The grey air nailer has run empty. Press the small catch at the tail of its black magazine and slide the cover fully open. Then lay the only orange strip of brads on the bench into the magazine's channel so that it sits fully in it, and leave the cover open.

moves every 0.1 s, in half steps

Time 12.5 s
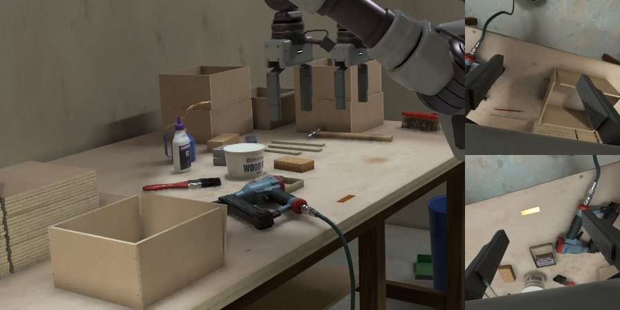C513 R569582715500600500441500419104e627499728 L527570628500600500442500419104e520495569

R503498499500500500460 L503498499
R488508491500498500460e484498492
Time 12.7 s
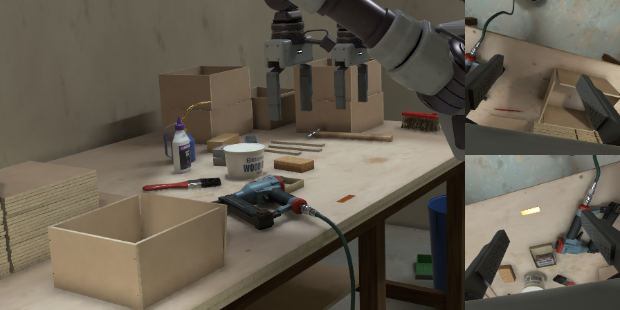C513 R569582715500600500442500419100e627499728 L527570628500600500442500419104e520495569

R469522482500492500460e462496481
R443540470497478501460e438508478 L501500498
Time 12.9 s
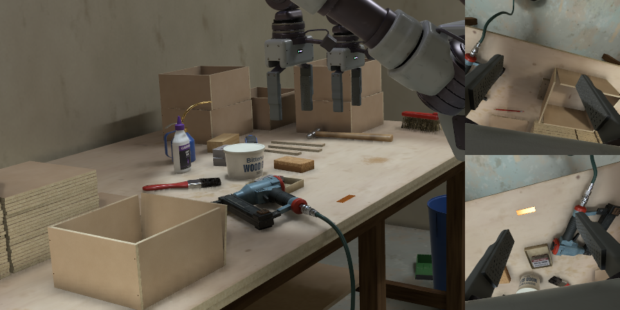C513 R564585713500600500445500416083e624499727 L527570628500600500442500419104e520495569

R420554458495462502460e415524476
R407564452494450504460e402544475
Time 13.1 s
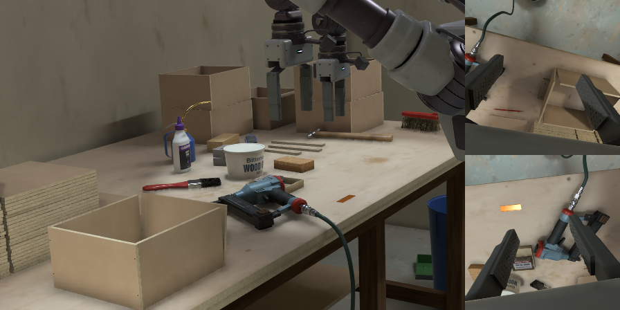C513 R555591708500600497459497409065e616501724 L527570628500600500442500419104e520495569

R404568448494444504460
R407568447492444503462
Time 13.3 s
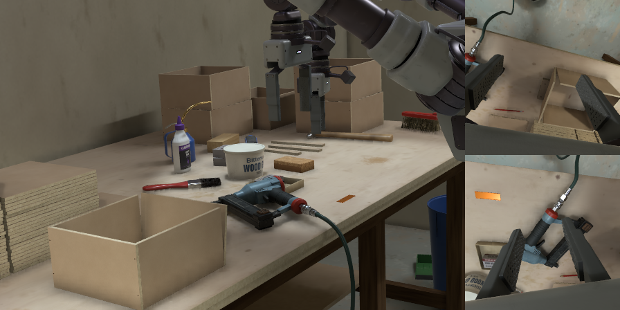C513 R544599703500600495479495402047e605506721 L526570628500600500442500419104e520495569

R410566449493444502500
R412568449493444502500
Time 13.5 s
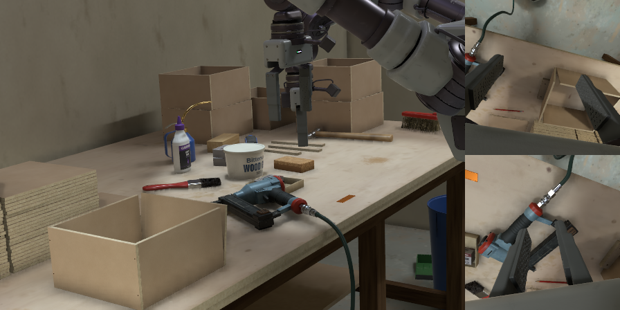C513 R535606698501600492499492400029e595511715 L526570628500600500442500419104e520495569

R410570450493444502500
R411572453494446500500
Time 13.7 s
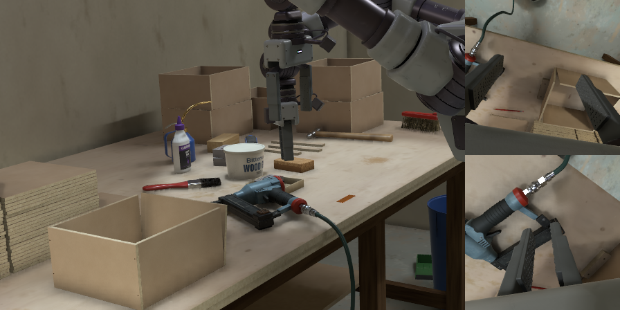C513 R525614692504599490519489402022e584518707 L527570628500600500442500419104e520495569

R415576454494446500500
R430566460496458500500
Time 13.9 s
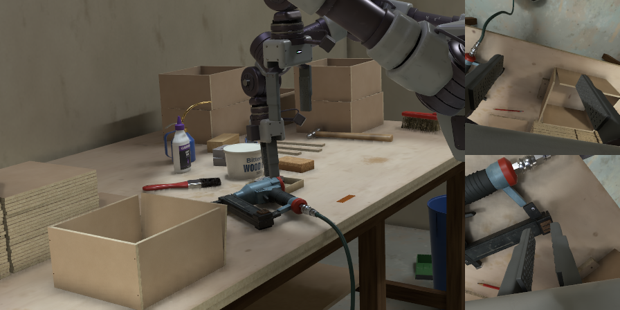C513 R516622688507599488537486408022e575526695 L526570628500600500442500419104e520495569

R449550470497476501500
R472530483499490502500
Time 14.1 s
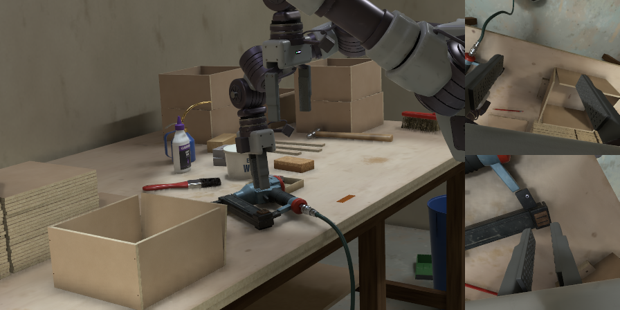C513 R511627685508599488543486411022e569534686 L526570628500600500442500419104e520495569

hold
hold
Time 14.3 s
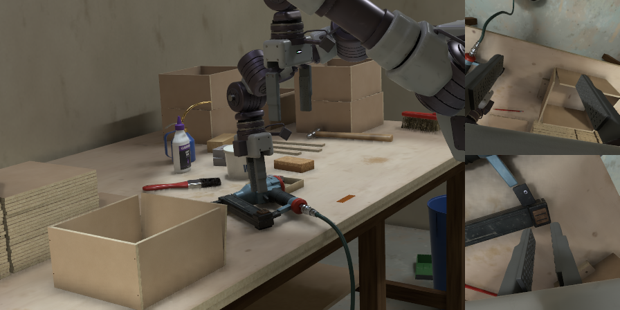C513 R510627684507599488544486411022e568536684 L526570628500600500442500419104e520495569

hold
hold
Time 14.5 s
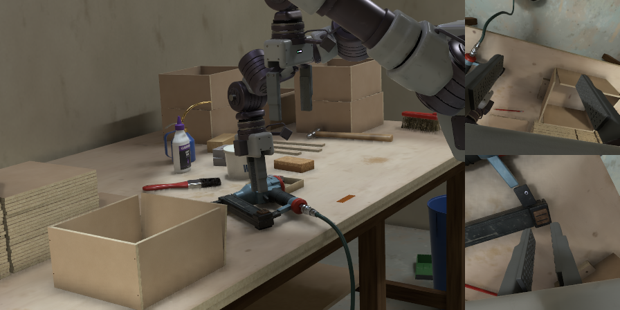C513 R510627685507599488543486411022e568536684 L527570628500600500442500419104e520495569

hold
hold
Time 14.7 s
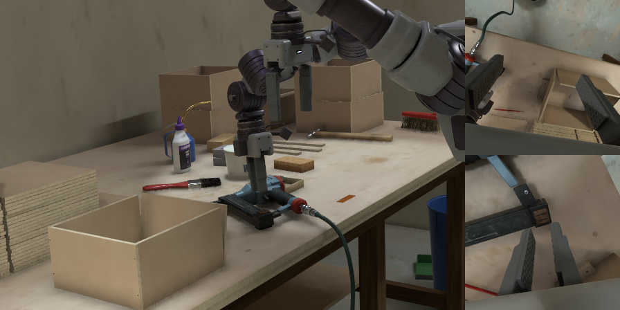C513 R510627684507599488543486411022e568536684 L526570628500600500442500419104e520495569

R506498500
R508498501
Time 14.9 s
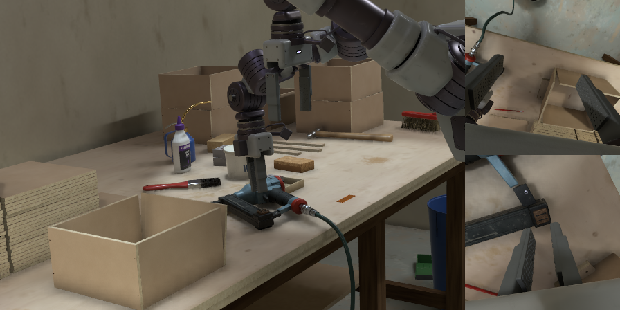C513 R510627684507599488543486411022e568536684 L526570628500600500442500419104e520495569

hold
hold
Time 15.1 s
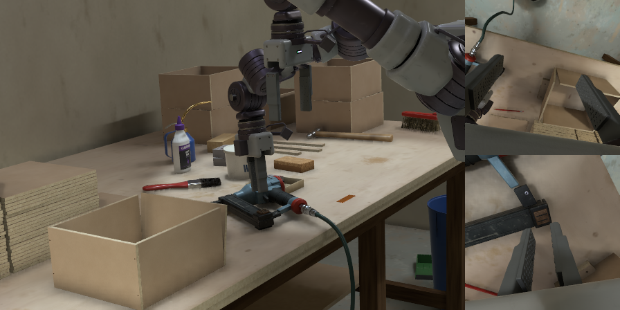C513 R510627685507599488543486411022e568536685 L526570628500600500442500419104e520495569

hold
R507520498
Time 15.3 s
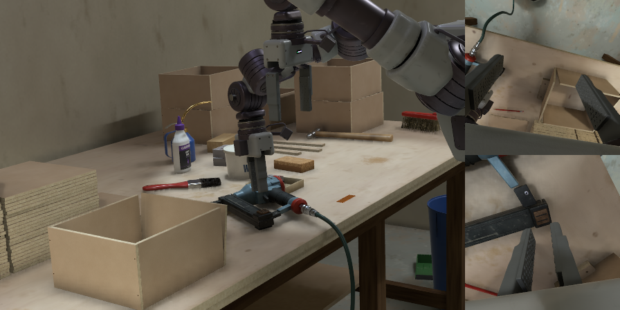C513 R510628685507599488543486411022e568536685 L526570628500600500442500419104e520495569

R508542501
R506554502
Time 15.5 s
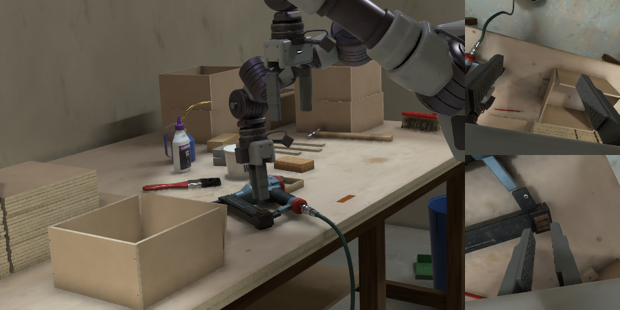C513 R511633685507599488543486411022e568539685 L526570628500600500442500419104e520495569

R503550503
R504540501
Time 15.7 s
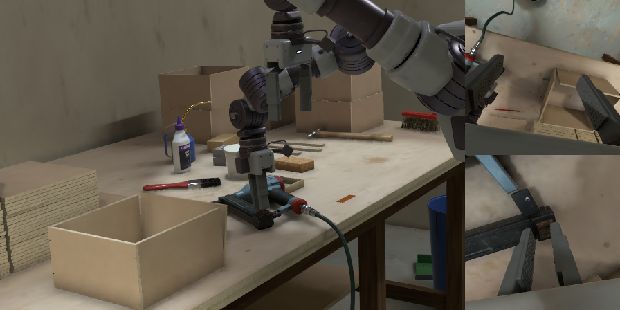C513 R511639685507599488543486411022e567544684 L526570628500600500442500419104e520495569

R504526500
R504522500
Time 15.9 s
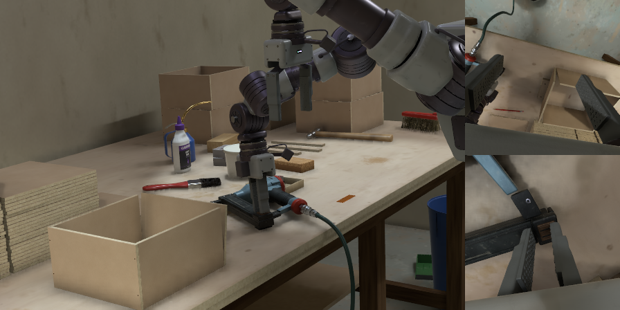C513 R511640685507599488543486411022e567546684 L527570628500600500442500419104e520495569

R504526500
R502524501
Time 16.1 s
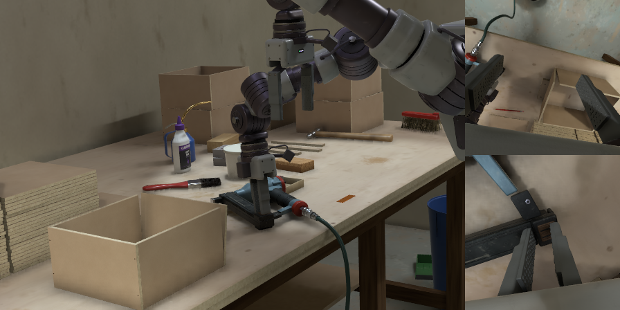C513 R511641685507599488543486411022e567547683 L527570627500600500442500419104e520495569

hold
hold
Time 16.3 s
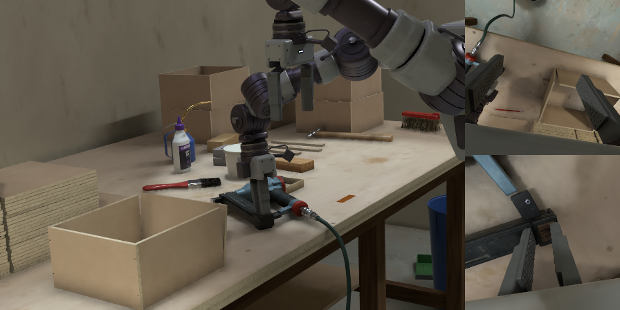C513 R511641685507599487543485411022e567547683 L527570628500600500442500419104e520496569

hold
hold
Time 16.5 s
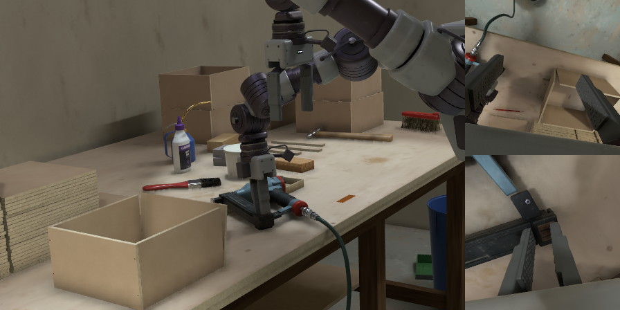C513 R511641685508599487543485411022e567547683 L527570628500600500442500419104e520496569

R506524490
R513522473499500502500
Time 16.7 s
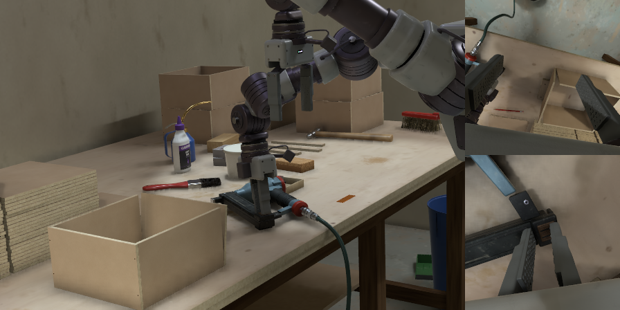C513 R512641684507599487543485411021e567547683 L527570628500600500442500419104e520496569

R522520453491500496500
R530516439484500492500
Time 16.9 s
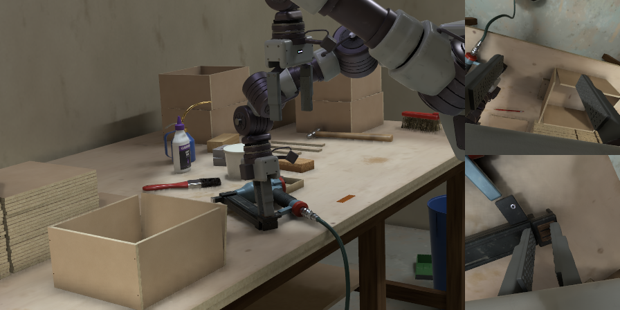C513 R513641681508599485543483411022e567546685 L527570628500600500442500419104e520496569

R534510427478498490500
R535508426478498490500
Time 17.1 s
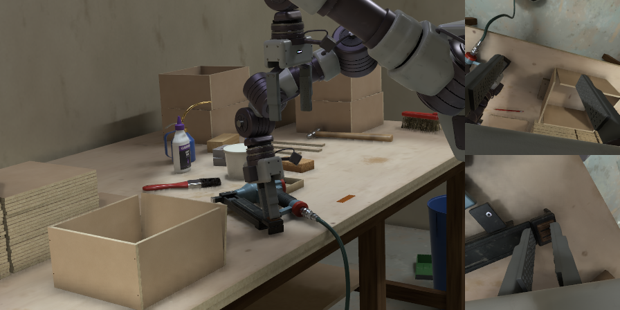C513 R517641673513596476542473413022e568545687 L527570628500600500442500419104e520496569

R534510427485500494500
R534510434493500497500
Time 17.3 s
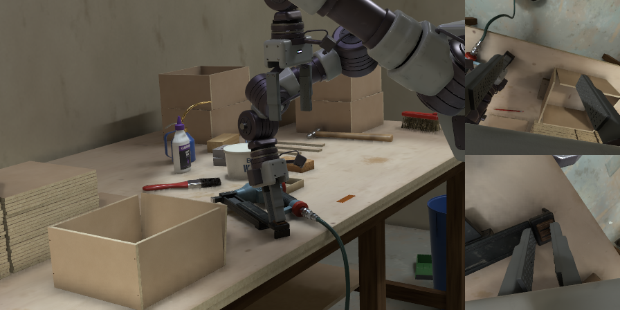C513 R520641666514595473541470414022e568545688 L527570628500600500442500419104e520496569

R528510444
R523508455
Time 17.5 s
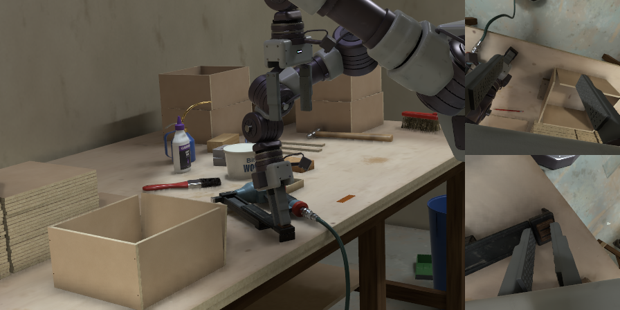C513 R522641662514595473541469414022e569545690 L527570628500600500442500419104e520496568

R521508463
R521510463
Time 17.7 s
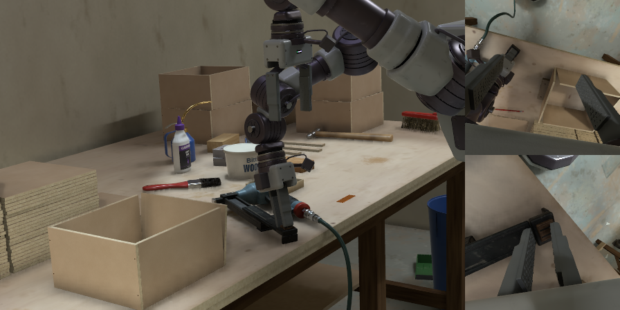C513 R523641659514595473541470414022e569545691 L526570628500600500442500419104e520495569

R522510464
R522510464
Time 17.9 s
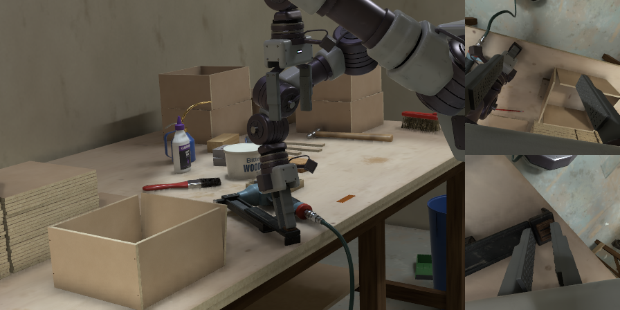C513 R525641656514595473542470414022e569545691 L527570628500600500442500419104e520495569

R518510475
hold
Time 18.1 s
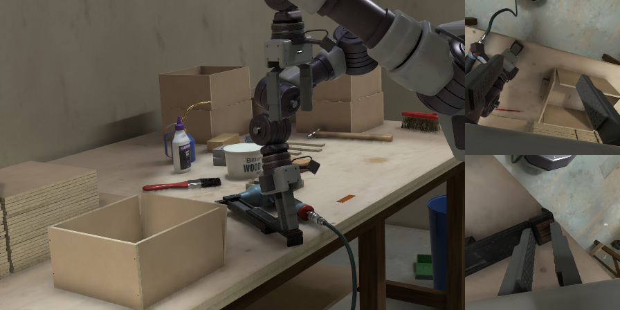C513 R526641654514595473542469414022e570545691 L527570628500600500442500419104e520495569

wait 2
R510510491
R511510489
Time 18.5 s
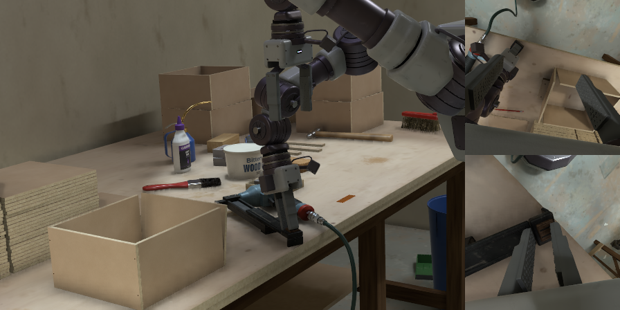C513 R526641654514595473542469414022e570545691 L527570628500600500442500419104e520495569

R511510487
R511510487
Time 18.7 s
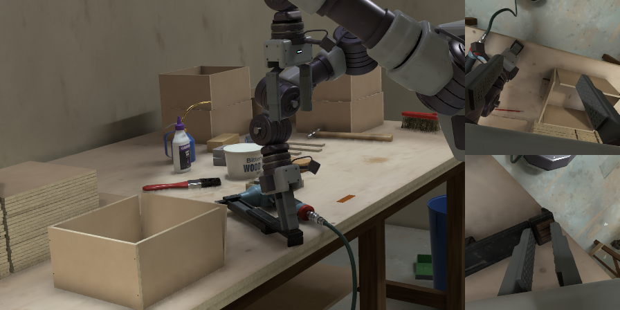C513 R526641654514595473542469414022e570545691 L527570628500600500442500419104e520495569

hold
hold
hold
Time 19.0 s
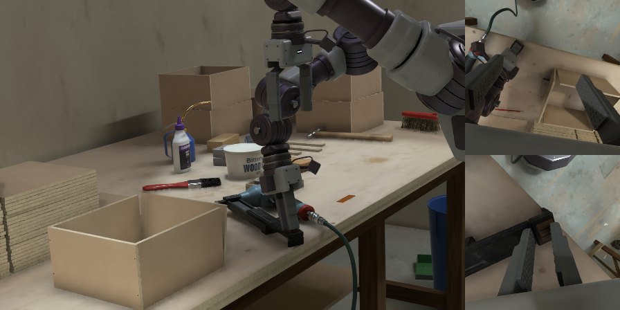C513 R526641654514595473542469414022e570545691 L527570628500600500442500419104e520495569

R509492493
R510470497496498499540
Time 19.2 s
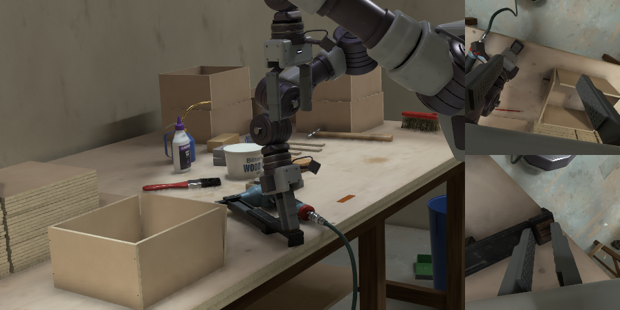C513 R526641653514595473542469414023e570544691 L526570628500600500442500419104e520495569

R511434515498490499540
R519414539502478501540
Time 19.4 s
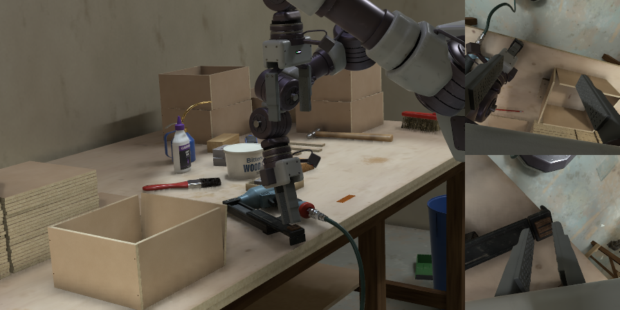C513 R527635654515595472544468416029e571540693 L526570628500600500442500419104e520495568

R531426563505458504540
R544454581506442507540
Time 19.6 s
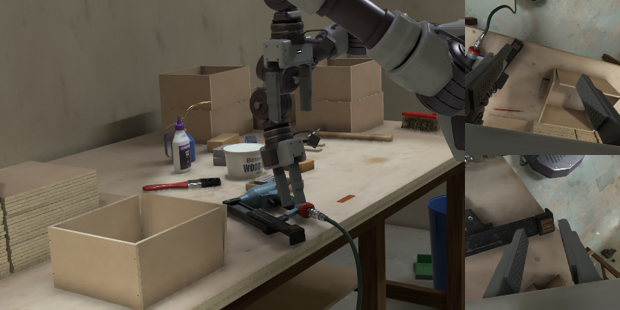C513 R529627661517596477556471423047e573532695 L527570628500600500442500419104e520495569

R547476589506436507533
R548490593508434507500
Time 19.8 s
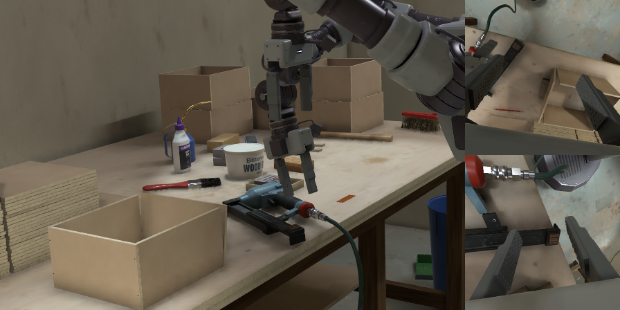C513 R534624670519597483574474437065e576526698 L527570628500600500442500419104e520495569

R549496591505434508500
R551498590505434508500
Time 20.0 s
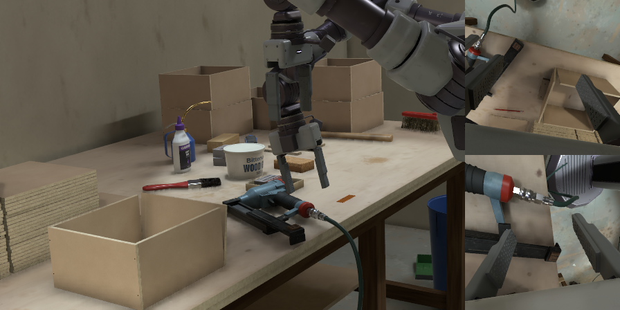C513 R539624680520598490587478457080e579522701 L526570628500600500442500419104e520495569

R549500590503434510500e537486548
R547500589503434510500e543500561
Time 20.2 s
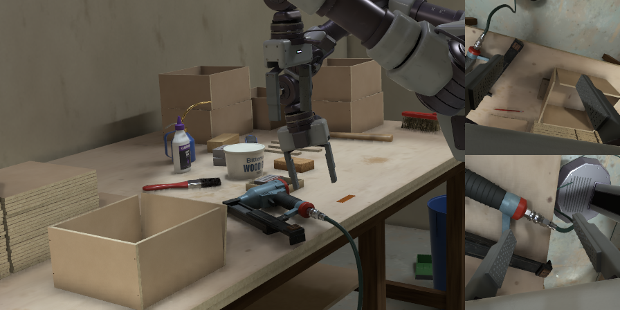C513 R544624690518598496596482479080e583519707 L526570628500600500442500419104e520495569

R547500589501436509500e551504567
R547500589500434511500e557504565
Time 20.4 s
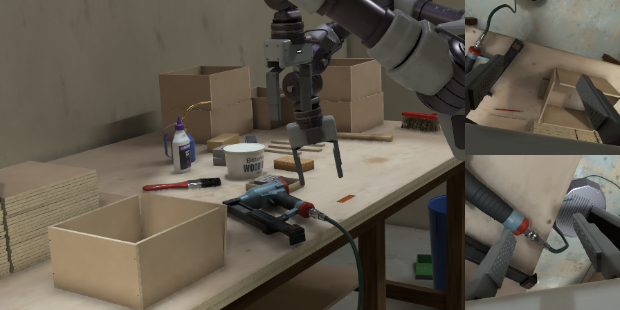C513 R548624699515599500599485503080e589520714 L526570628500600500442500419104e520495569

R544502586498434510500e564510567
R545504584498434510500e566514564
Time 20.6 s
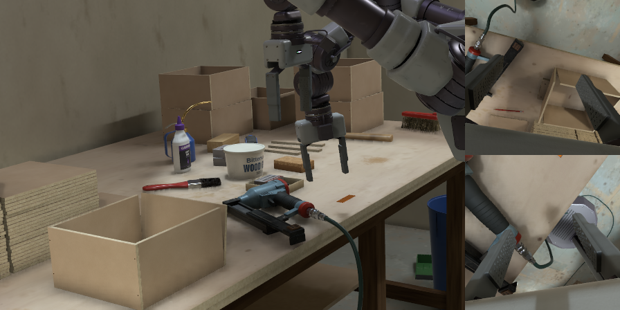C513 R553624709510599502596489527080e596520721 L526570628500600500442500419104e520495568

R545510584496434509500e572522564
R545518584495434509500e573530560
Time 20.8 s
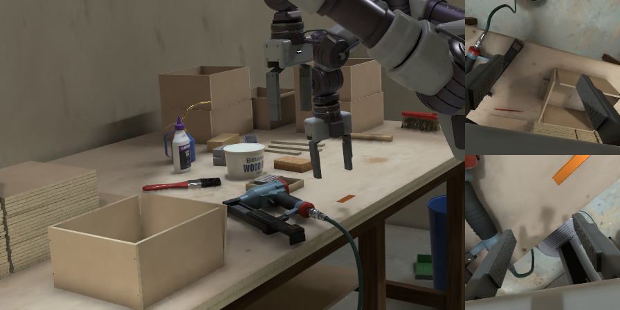C513 R557625718506600503587493549080e604522729 L526570628500600500442500419104e520495568

R543528583495436509500e573540556
R543536578495442507500e566544547
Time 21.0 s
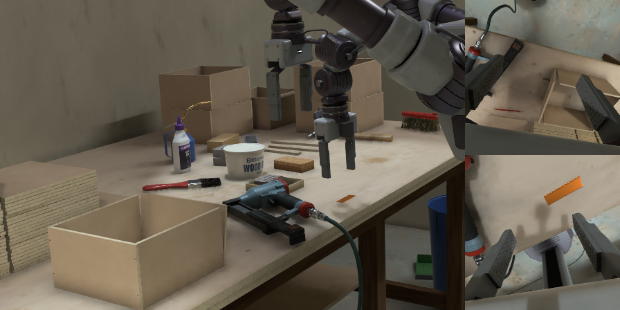C513 R562628727502600502573497568080e612526735 L527570628500600500442500419104e520495568

R536540563496460505500e544546532
R525536542499478502500e524540520
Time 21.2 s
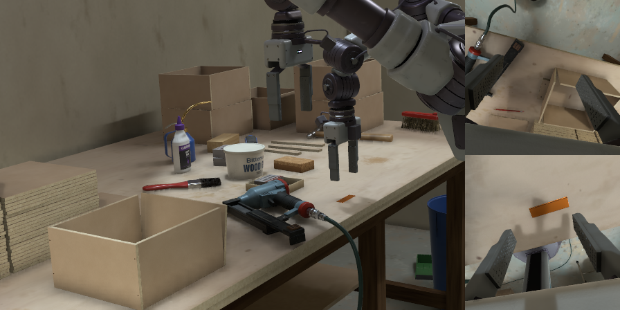C513 R566632734501600500561500579080e618530739 L527570628500600500442500419104e520495568

R512522520e506522507
R505506504500498500500e499510502
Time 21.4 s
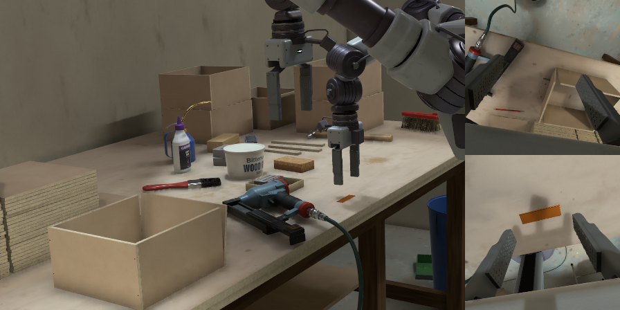C513 R567635737500600500558500582080e620533740 L527570628500600500442500419104e520495569

R501498498e496502499
hold
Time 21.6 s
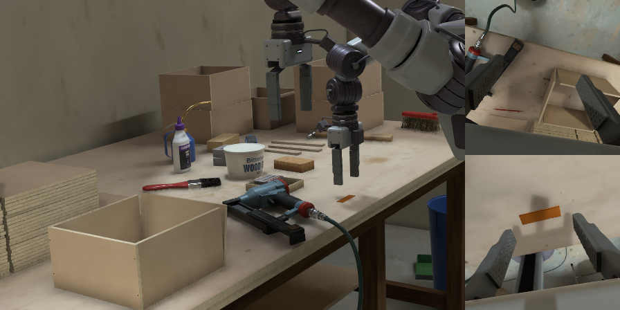C513 R567635737500600500558500582080e620533740 L527570628500600500442500419104e520495569

hold
hold
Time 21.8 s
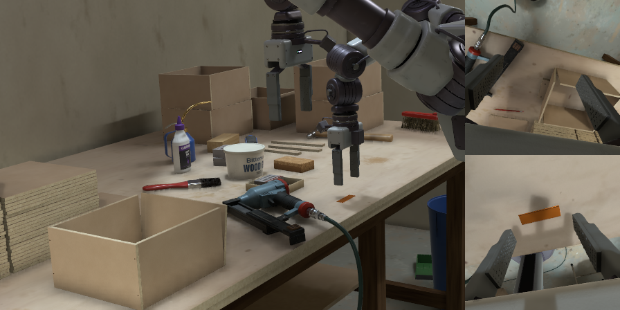C513 R567635737500600500558500582080e620533740 L527570628500600500442500419104e520495569

hold
R499498497
R497498497
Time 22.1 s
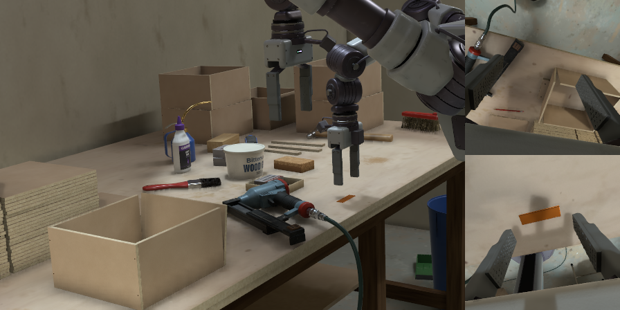C513 R567635737500600500558500582080e620533740 L527570628500600500442500419104e520495569

hold
hold
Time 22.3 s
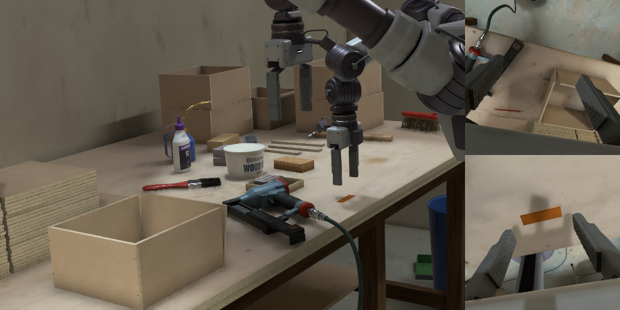C513 R567635737500600500558500582080e619533740 L527570628500600500442500419104e520495569

hold
R502520494
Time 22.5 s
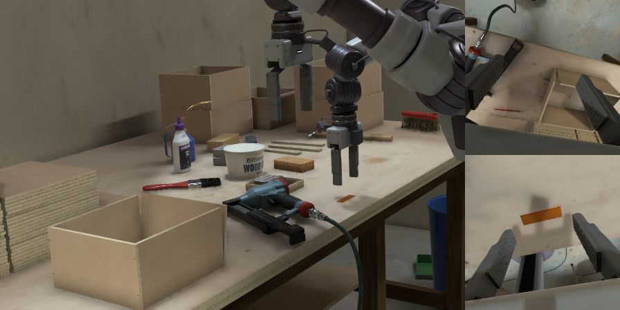C513 R567635737500600500558500582080e619533740 L527570628500600500442500419104e520495569

R500542494
R500552496
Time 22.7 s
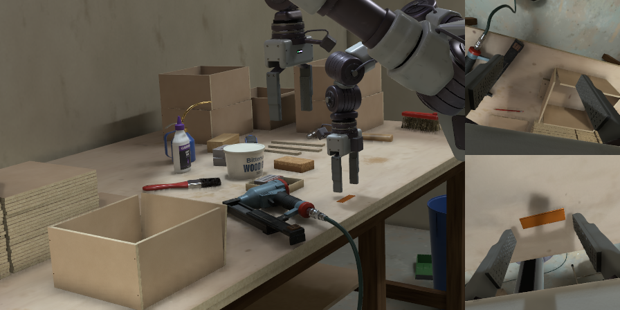C513 R566641736500600500558500582080e618536740 L527570628500600500442500419104e520495569

R501548498
R501534498
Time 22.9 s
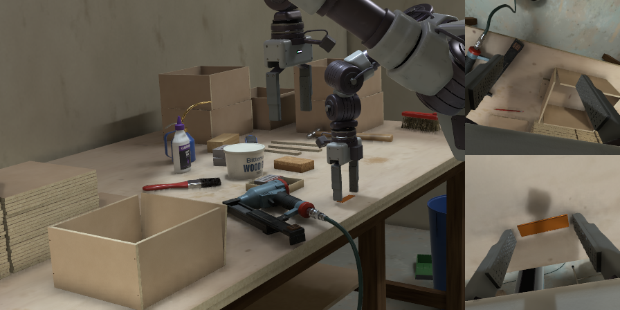C513 R566646736501600500558500582080e617540740 L526570628500600500442500419104e520495569

R503520499
hold
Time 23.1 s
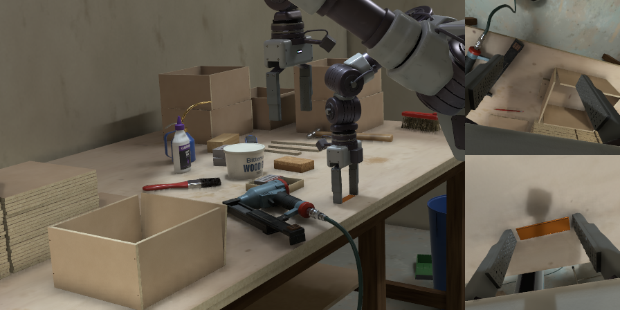C513 R566647736500600500558500582079e617541740 L527570628500600500442500419104e520495569

R503506497
hold
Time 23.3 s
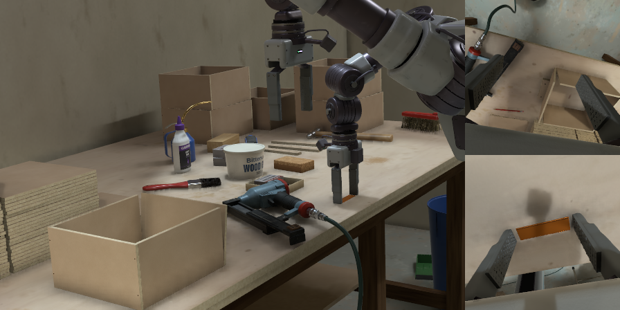C513 R566647736500600500558500582079e617541740 L527570628500600500442500419104e520495569

hold
R503506497500500500490
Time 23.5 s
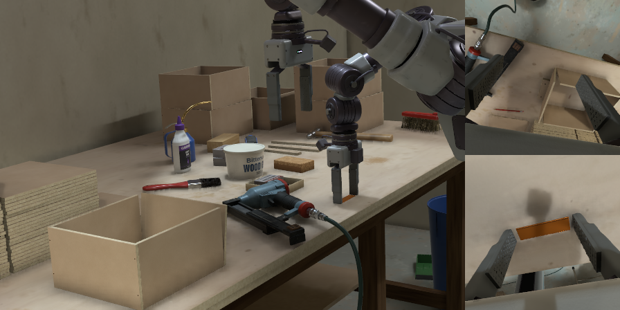C513 R566647736500600500558500582079e617541740 L527570628500600500442500419104e520495569

hold
hold
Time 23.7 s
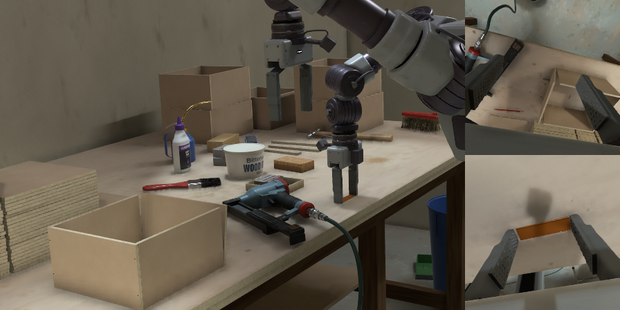C513 R566648736500600500558500582070e617541740 L527570628500600500442500419104e520496569

R503504499500500500496
R503492499
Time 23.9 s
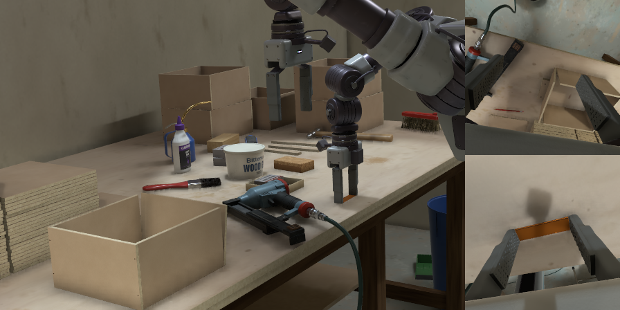C513 R566648736500600500558500582070e617541740 L527570628500600500442500419104e520495569

R503472499500502500500
R496442499500514500500
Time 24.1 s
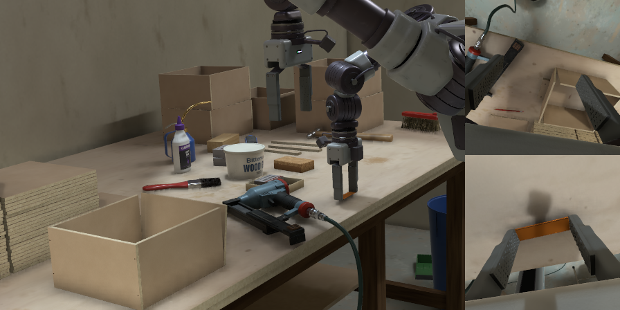C513 R566645736500600500558500581070e617540740 L526570628500600500442500419104e520495569

R490414492498532499500
R476410484497550497500
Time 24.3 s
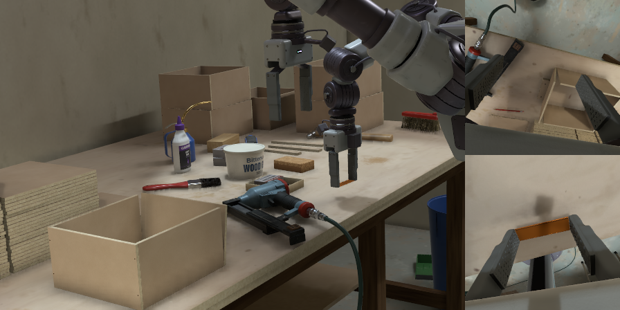C513 R565634735500600499570501571070e618535740 L527570628500600500442500419104e520495569

R458422475497562497500e462466477
R439446468497568497500e445482470
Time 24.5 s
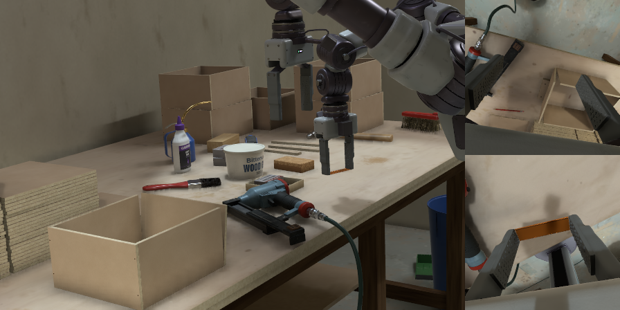C513 R559627732501600498585500553070e615532738 L527570628500600500442500419104e520495569

R427468461496568499500e431496463
R421486459494568498500
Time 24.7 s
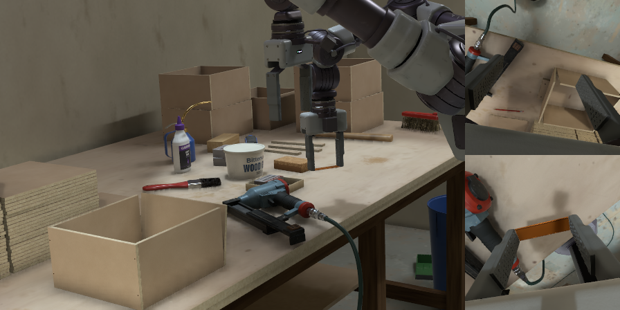C513 R551624728501600496596500529070e609531734 L526570628500600500442500419104e520495569

R421496459496568499500e427512455
R424500458496568500500e429510451
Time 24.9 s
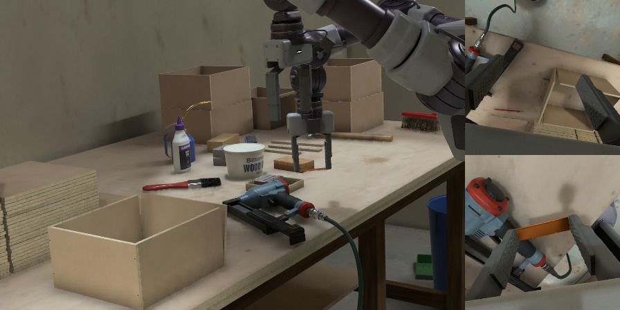C513 R544624725501600494599500511070e601532730 L526570628500600500442500419104e520495569

R421500459496568500500
R421500461497568503500
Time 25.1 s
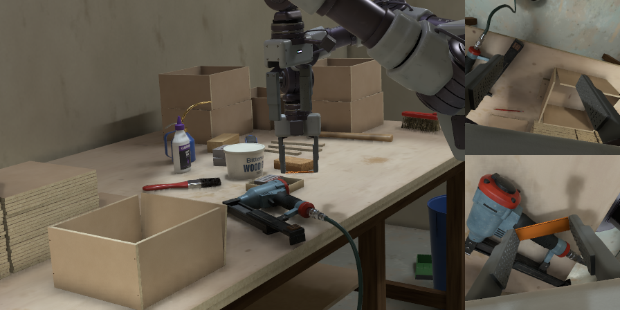C513 R534624719499600492598500479070e594533724 L527570628500600500442500419104e520495569

R420502458497568503500
R419502460497568503500e435524434
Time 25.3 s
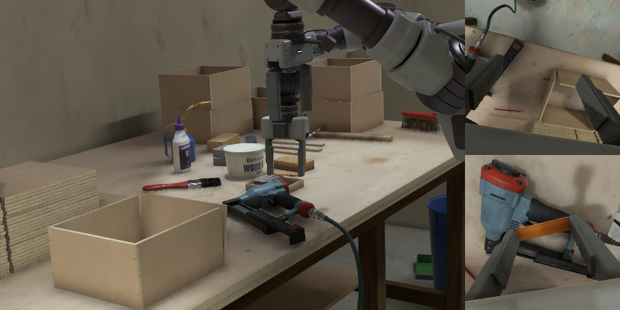C513 R525625715496600492589500455070e588536719 L526570628500600500442500419104e520495568

R421502461497568503500e436518426
R418500462498568506500
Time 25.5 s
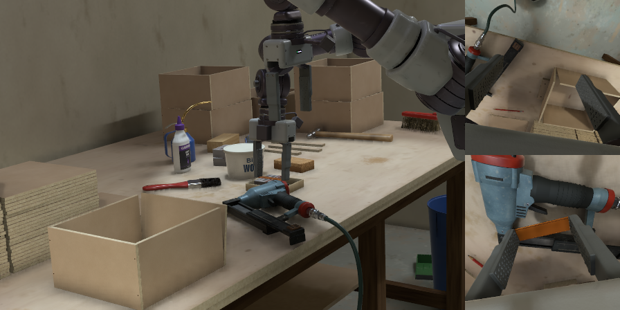C513 R516625711493599492575500434070e581538711 L526570628500600500442500419104e520495569

R418502462498568506500
R424504462499556504500e431540377
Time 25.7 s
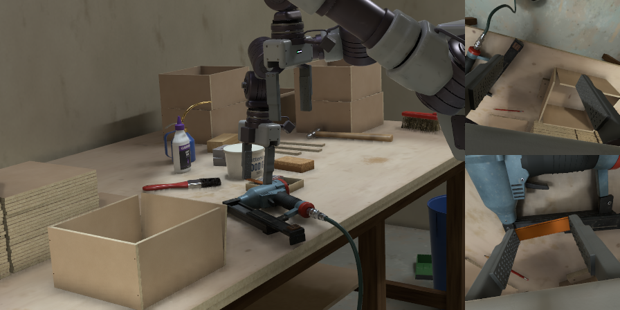C513 R507626707490599493557500418070e575541702 L526570628500600500442500419104e520495568

R437502469499534502500e441544375
R455494478501516503500e464538409
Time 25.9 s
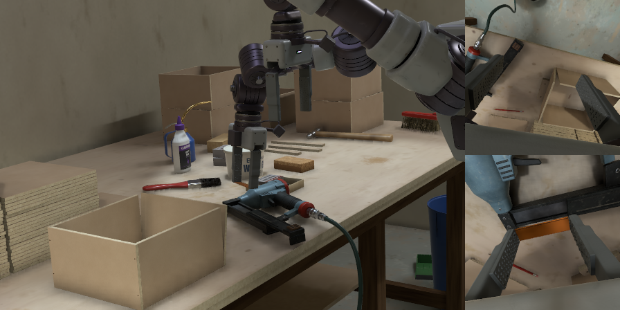C513 R500626704489599494549500413070e568545688 L526570628500600500442500419104e520495569

R483492489e487520461
Re497508492
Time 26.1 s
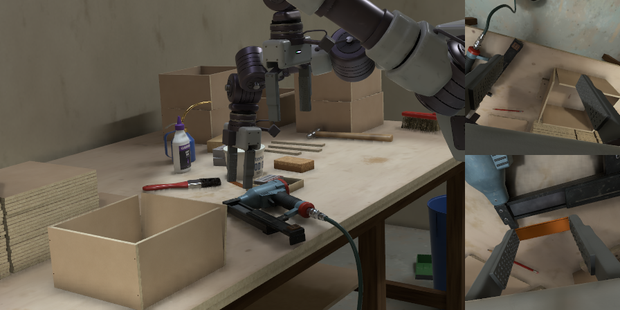C513 R498625703489599494548500412070e567547683 L526570628500600500442500419104e520495569

hold
R507500503
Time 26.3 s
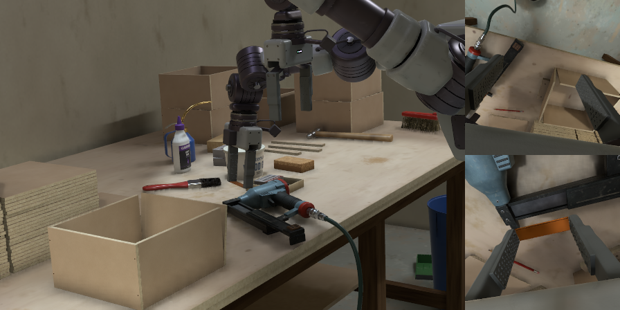C513 R498626703489599494548500412070e567547683 L527570628500600500442500419104e520495569

hold
hold
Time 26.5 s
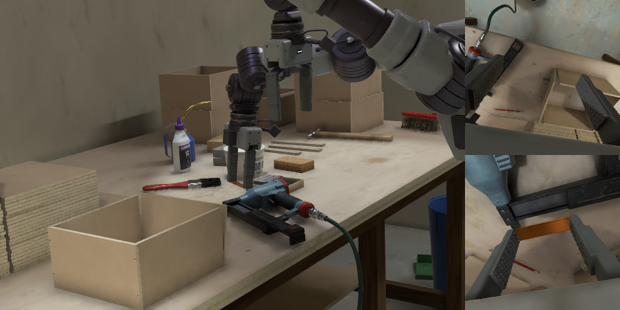C513 R498626703489599494548500412070e567547683 L526570628500600500442500419104e520495569

R508526501501500503500e505510515
R511554504e507524520
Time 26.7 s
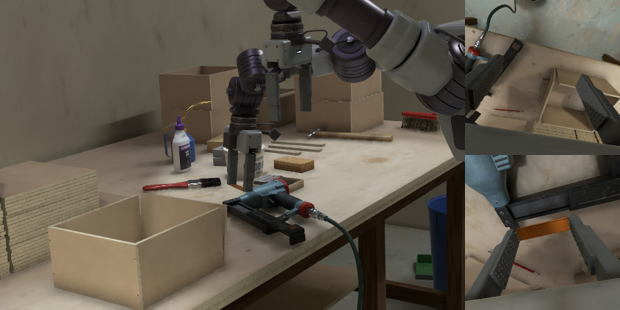C513 R498629703488599495548501412070e567548684 L526570627500600500442500419104e520495569

R513566505e504538512
R513558505
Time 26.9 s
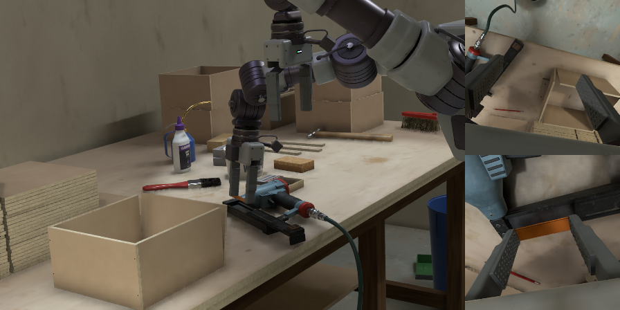C513 R499637704488599495548501412070e568551686 L526570628500600500442500419104e520495569

R508534501
R507510498
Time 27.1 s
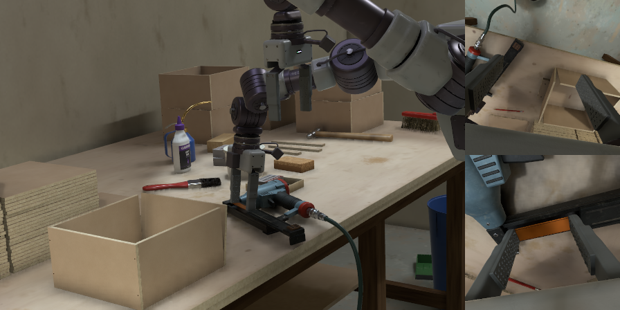C513 R499640705488599495548501412070e568554686 L526570628500600500442500419104e520495569

hold
hold
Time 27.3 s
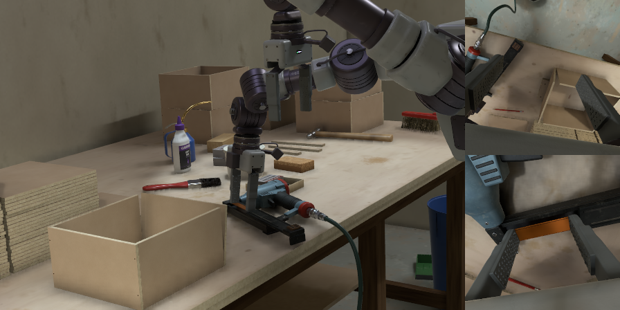C513 R499640704488599495548501412070e568554686 L526570628500600500442500419104e520495568

hold
hold
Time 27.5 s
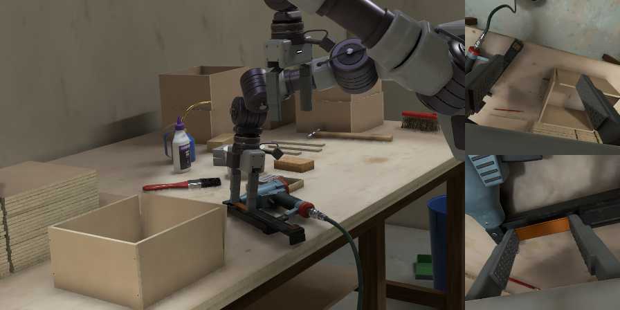C513 R499640704488599495548501412070e568554686 L526570628500600500442500419104e520495569

R508500501
R508502501499502502500
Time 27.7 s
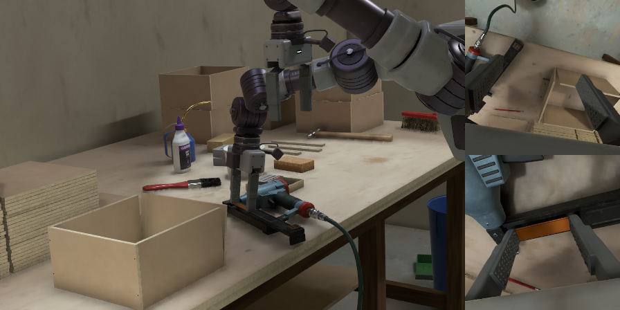C513 R499640705488599495547501412070e568554686 L526570628500600500442500419104e520495569

R509504499
R509506499
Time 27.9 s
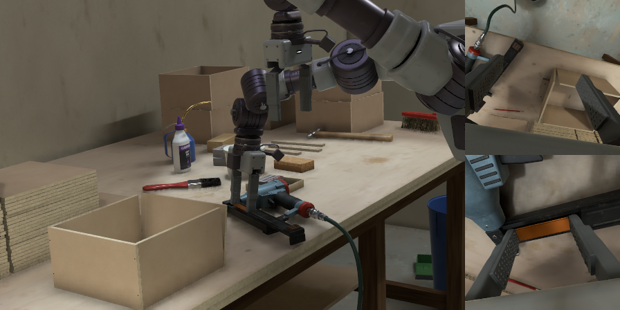C513 R499641704487599494547501412070e568555687 L526570628500600500442500419104e520495569

R508506501
R506506500
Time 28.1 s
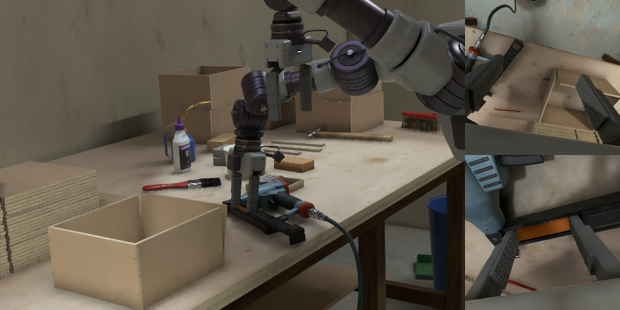C513 R499642705487599495547501412070e568555687 L526570628500600500442500419104e520495569

hold
hold
hold
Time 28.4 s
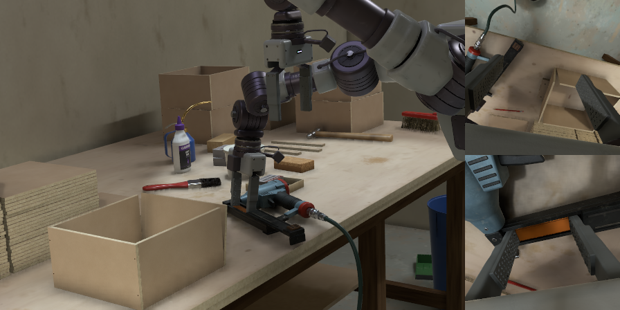C513 R499642705487599495547501412070e568556686 L526570628500600500442500419104e520495569

R509502499500500500505
hold
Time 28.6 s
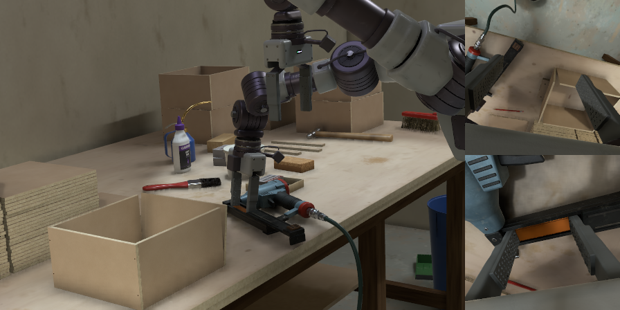C513 R499642705487599495547501412070e568556686 L526570628500600500442500419104e520495569

hold
hold
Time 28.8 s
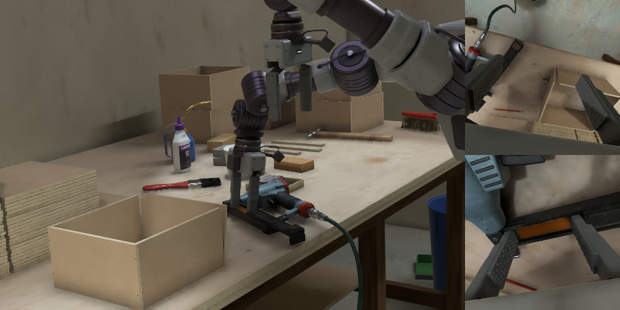C513 R499641705487599495547501412074e568556686 L526570628500600500442500419104e520495569

R508502497500500500509
R508500495
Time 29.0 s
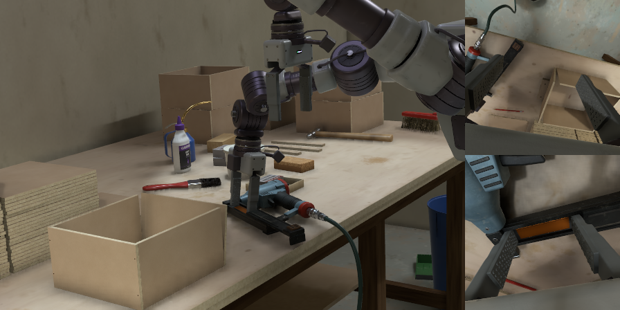C513 R499641705487599495547501412077e568556686 L526570628500600500442500419104e520495569

R508500495
hold
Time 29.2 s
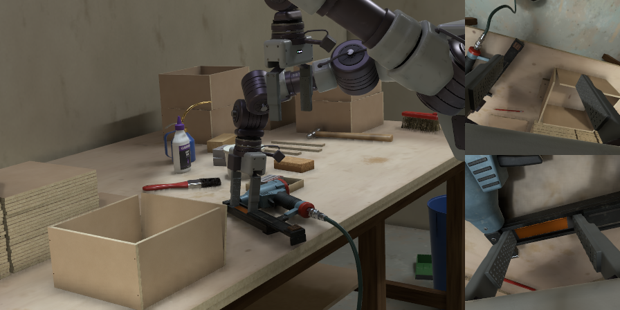C513 R500641704487599495547501412080e568555687 L527570628500600500442500419104e520495569

hold
hold
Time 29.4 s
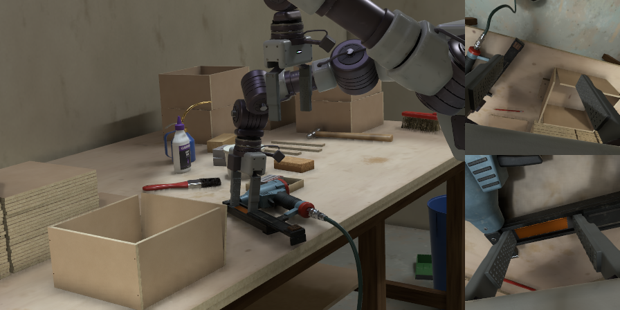C513 R500641704487599495547501412080e568555687 L526570628500600500442500419104e520495569

R507500498500500500496
hold
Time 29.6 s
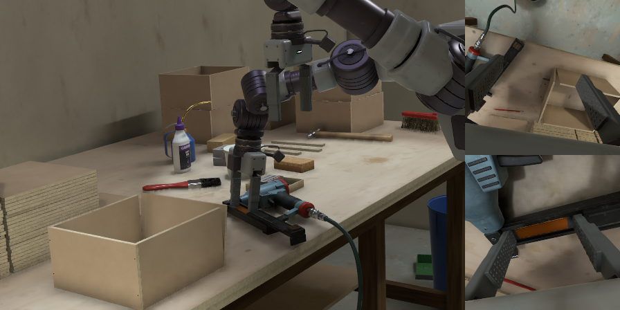C513 R500641704487599495547501412078e568555687 L526570628500600500442500419104e520495569

hold
hold
R507496498
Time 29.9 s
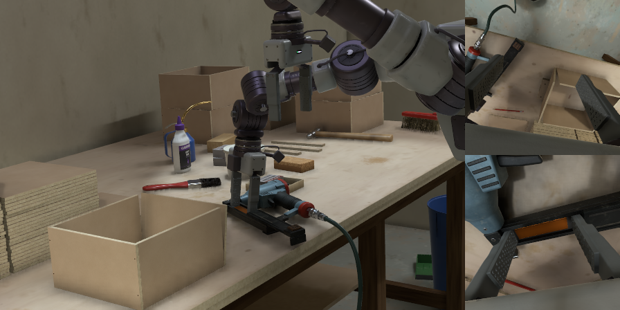C513 R500641704487599495547501412076e568555686 L526570628500600500442500419104e520495569

R505484498
R505466498499500502528
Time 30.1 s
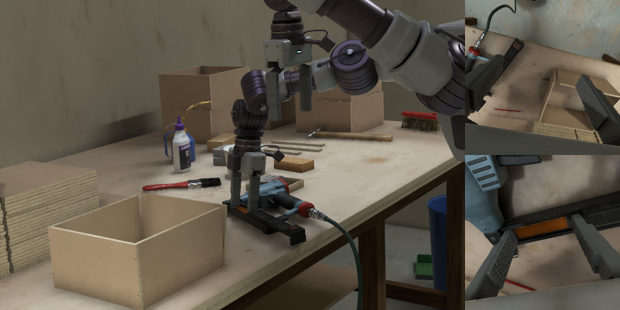C513 R499640704487599495547501412076e568555686 L526570628500600500442500419104e520495569

R504436495
R504414495500500500500
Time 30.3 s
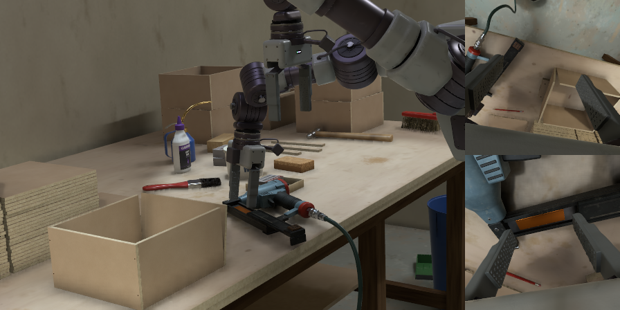C513 R499635704487599494547501412082e568550688 L526570628500600500442500419104e520495569

R504416495
R504436495
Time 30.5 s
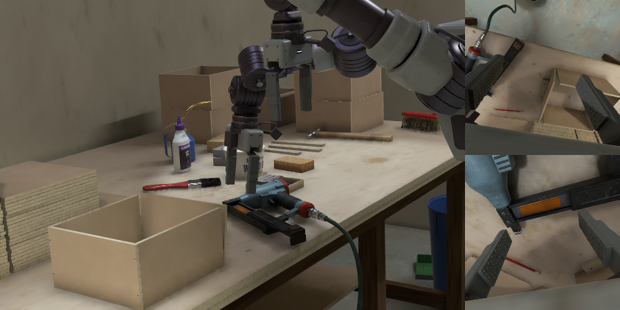C513 R498625704487599495547501412100e568544687 L527570628500600500442500419104e520495569

R505464498
R507486498
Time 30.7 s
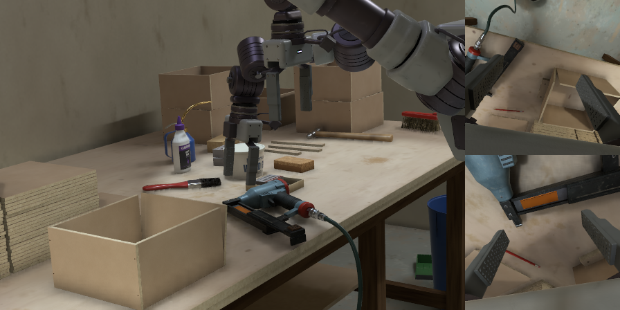C513 R498621703487599495547501412104e568542686 L526570628500600500442500419104e520495569

hold
hold
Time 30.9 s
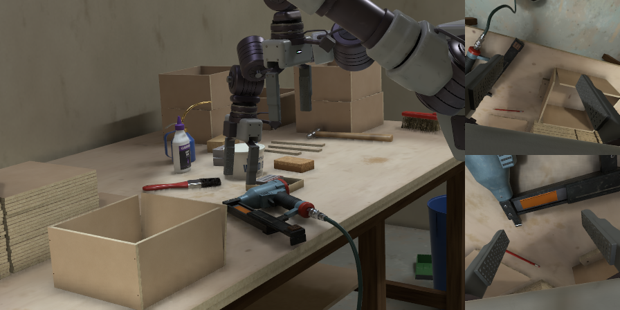C513 R498621703487599495547501412104e568541686 L526570628500600500442500419104e520495569

hold
hold
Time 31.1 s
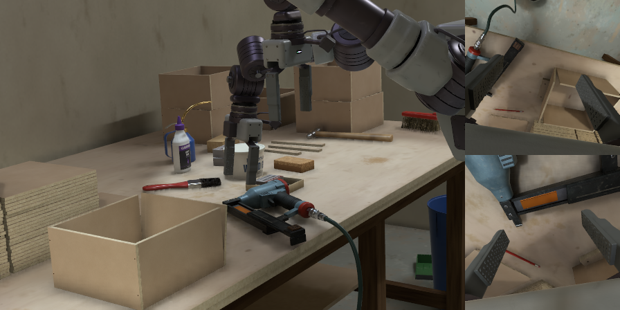C513 R498621703487599495547501412104e568541686 L526570628500600500442500419104e520495569

hold
hold
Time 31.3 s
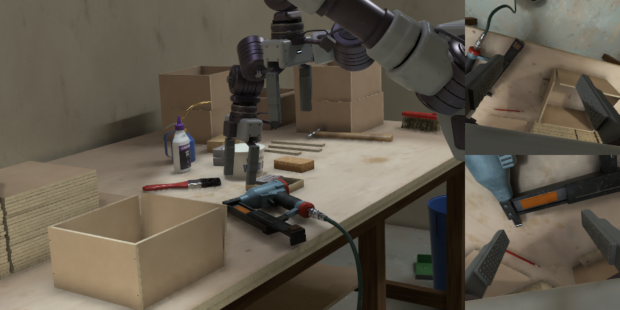C513 R498621703487599495547501412104e568541686 L526570628500600500442500419104e520495569

hold
hold
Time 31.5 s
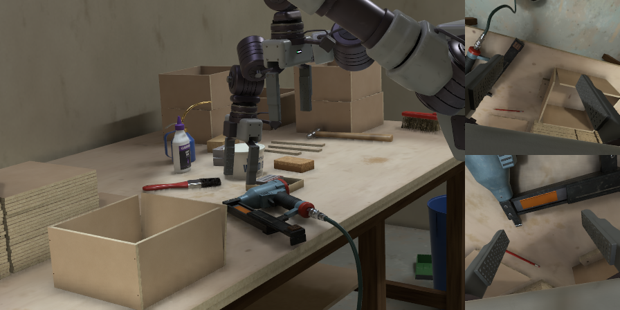C513 R498621703487599495547501412104e568541686 L526570628500600500442500419104e520495569

hold
hold
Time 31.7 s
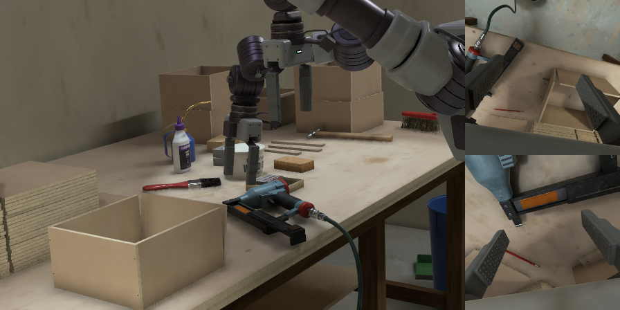C513 R498621703487599495547501412104e568541686 L526570628500600500442500419104e520495569

done
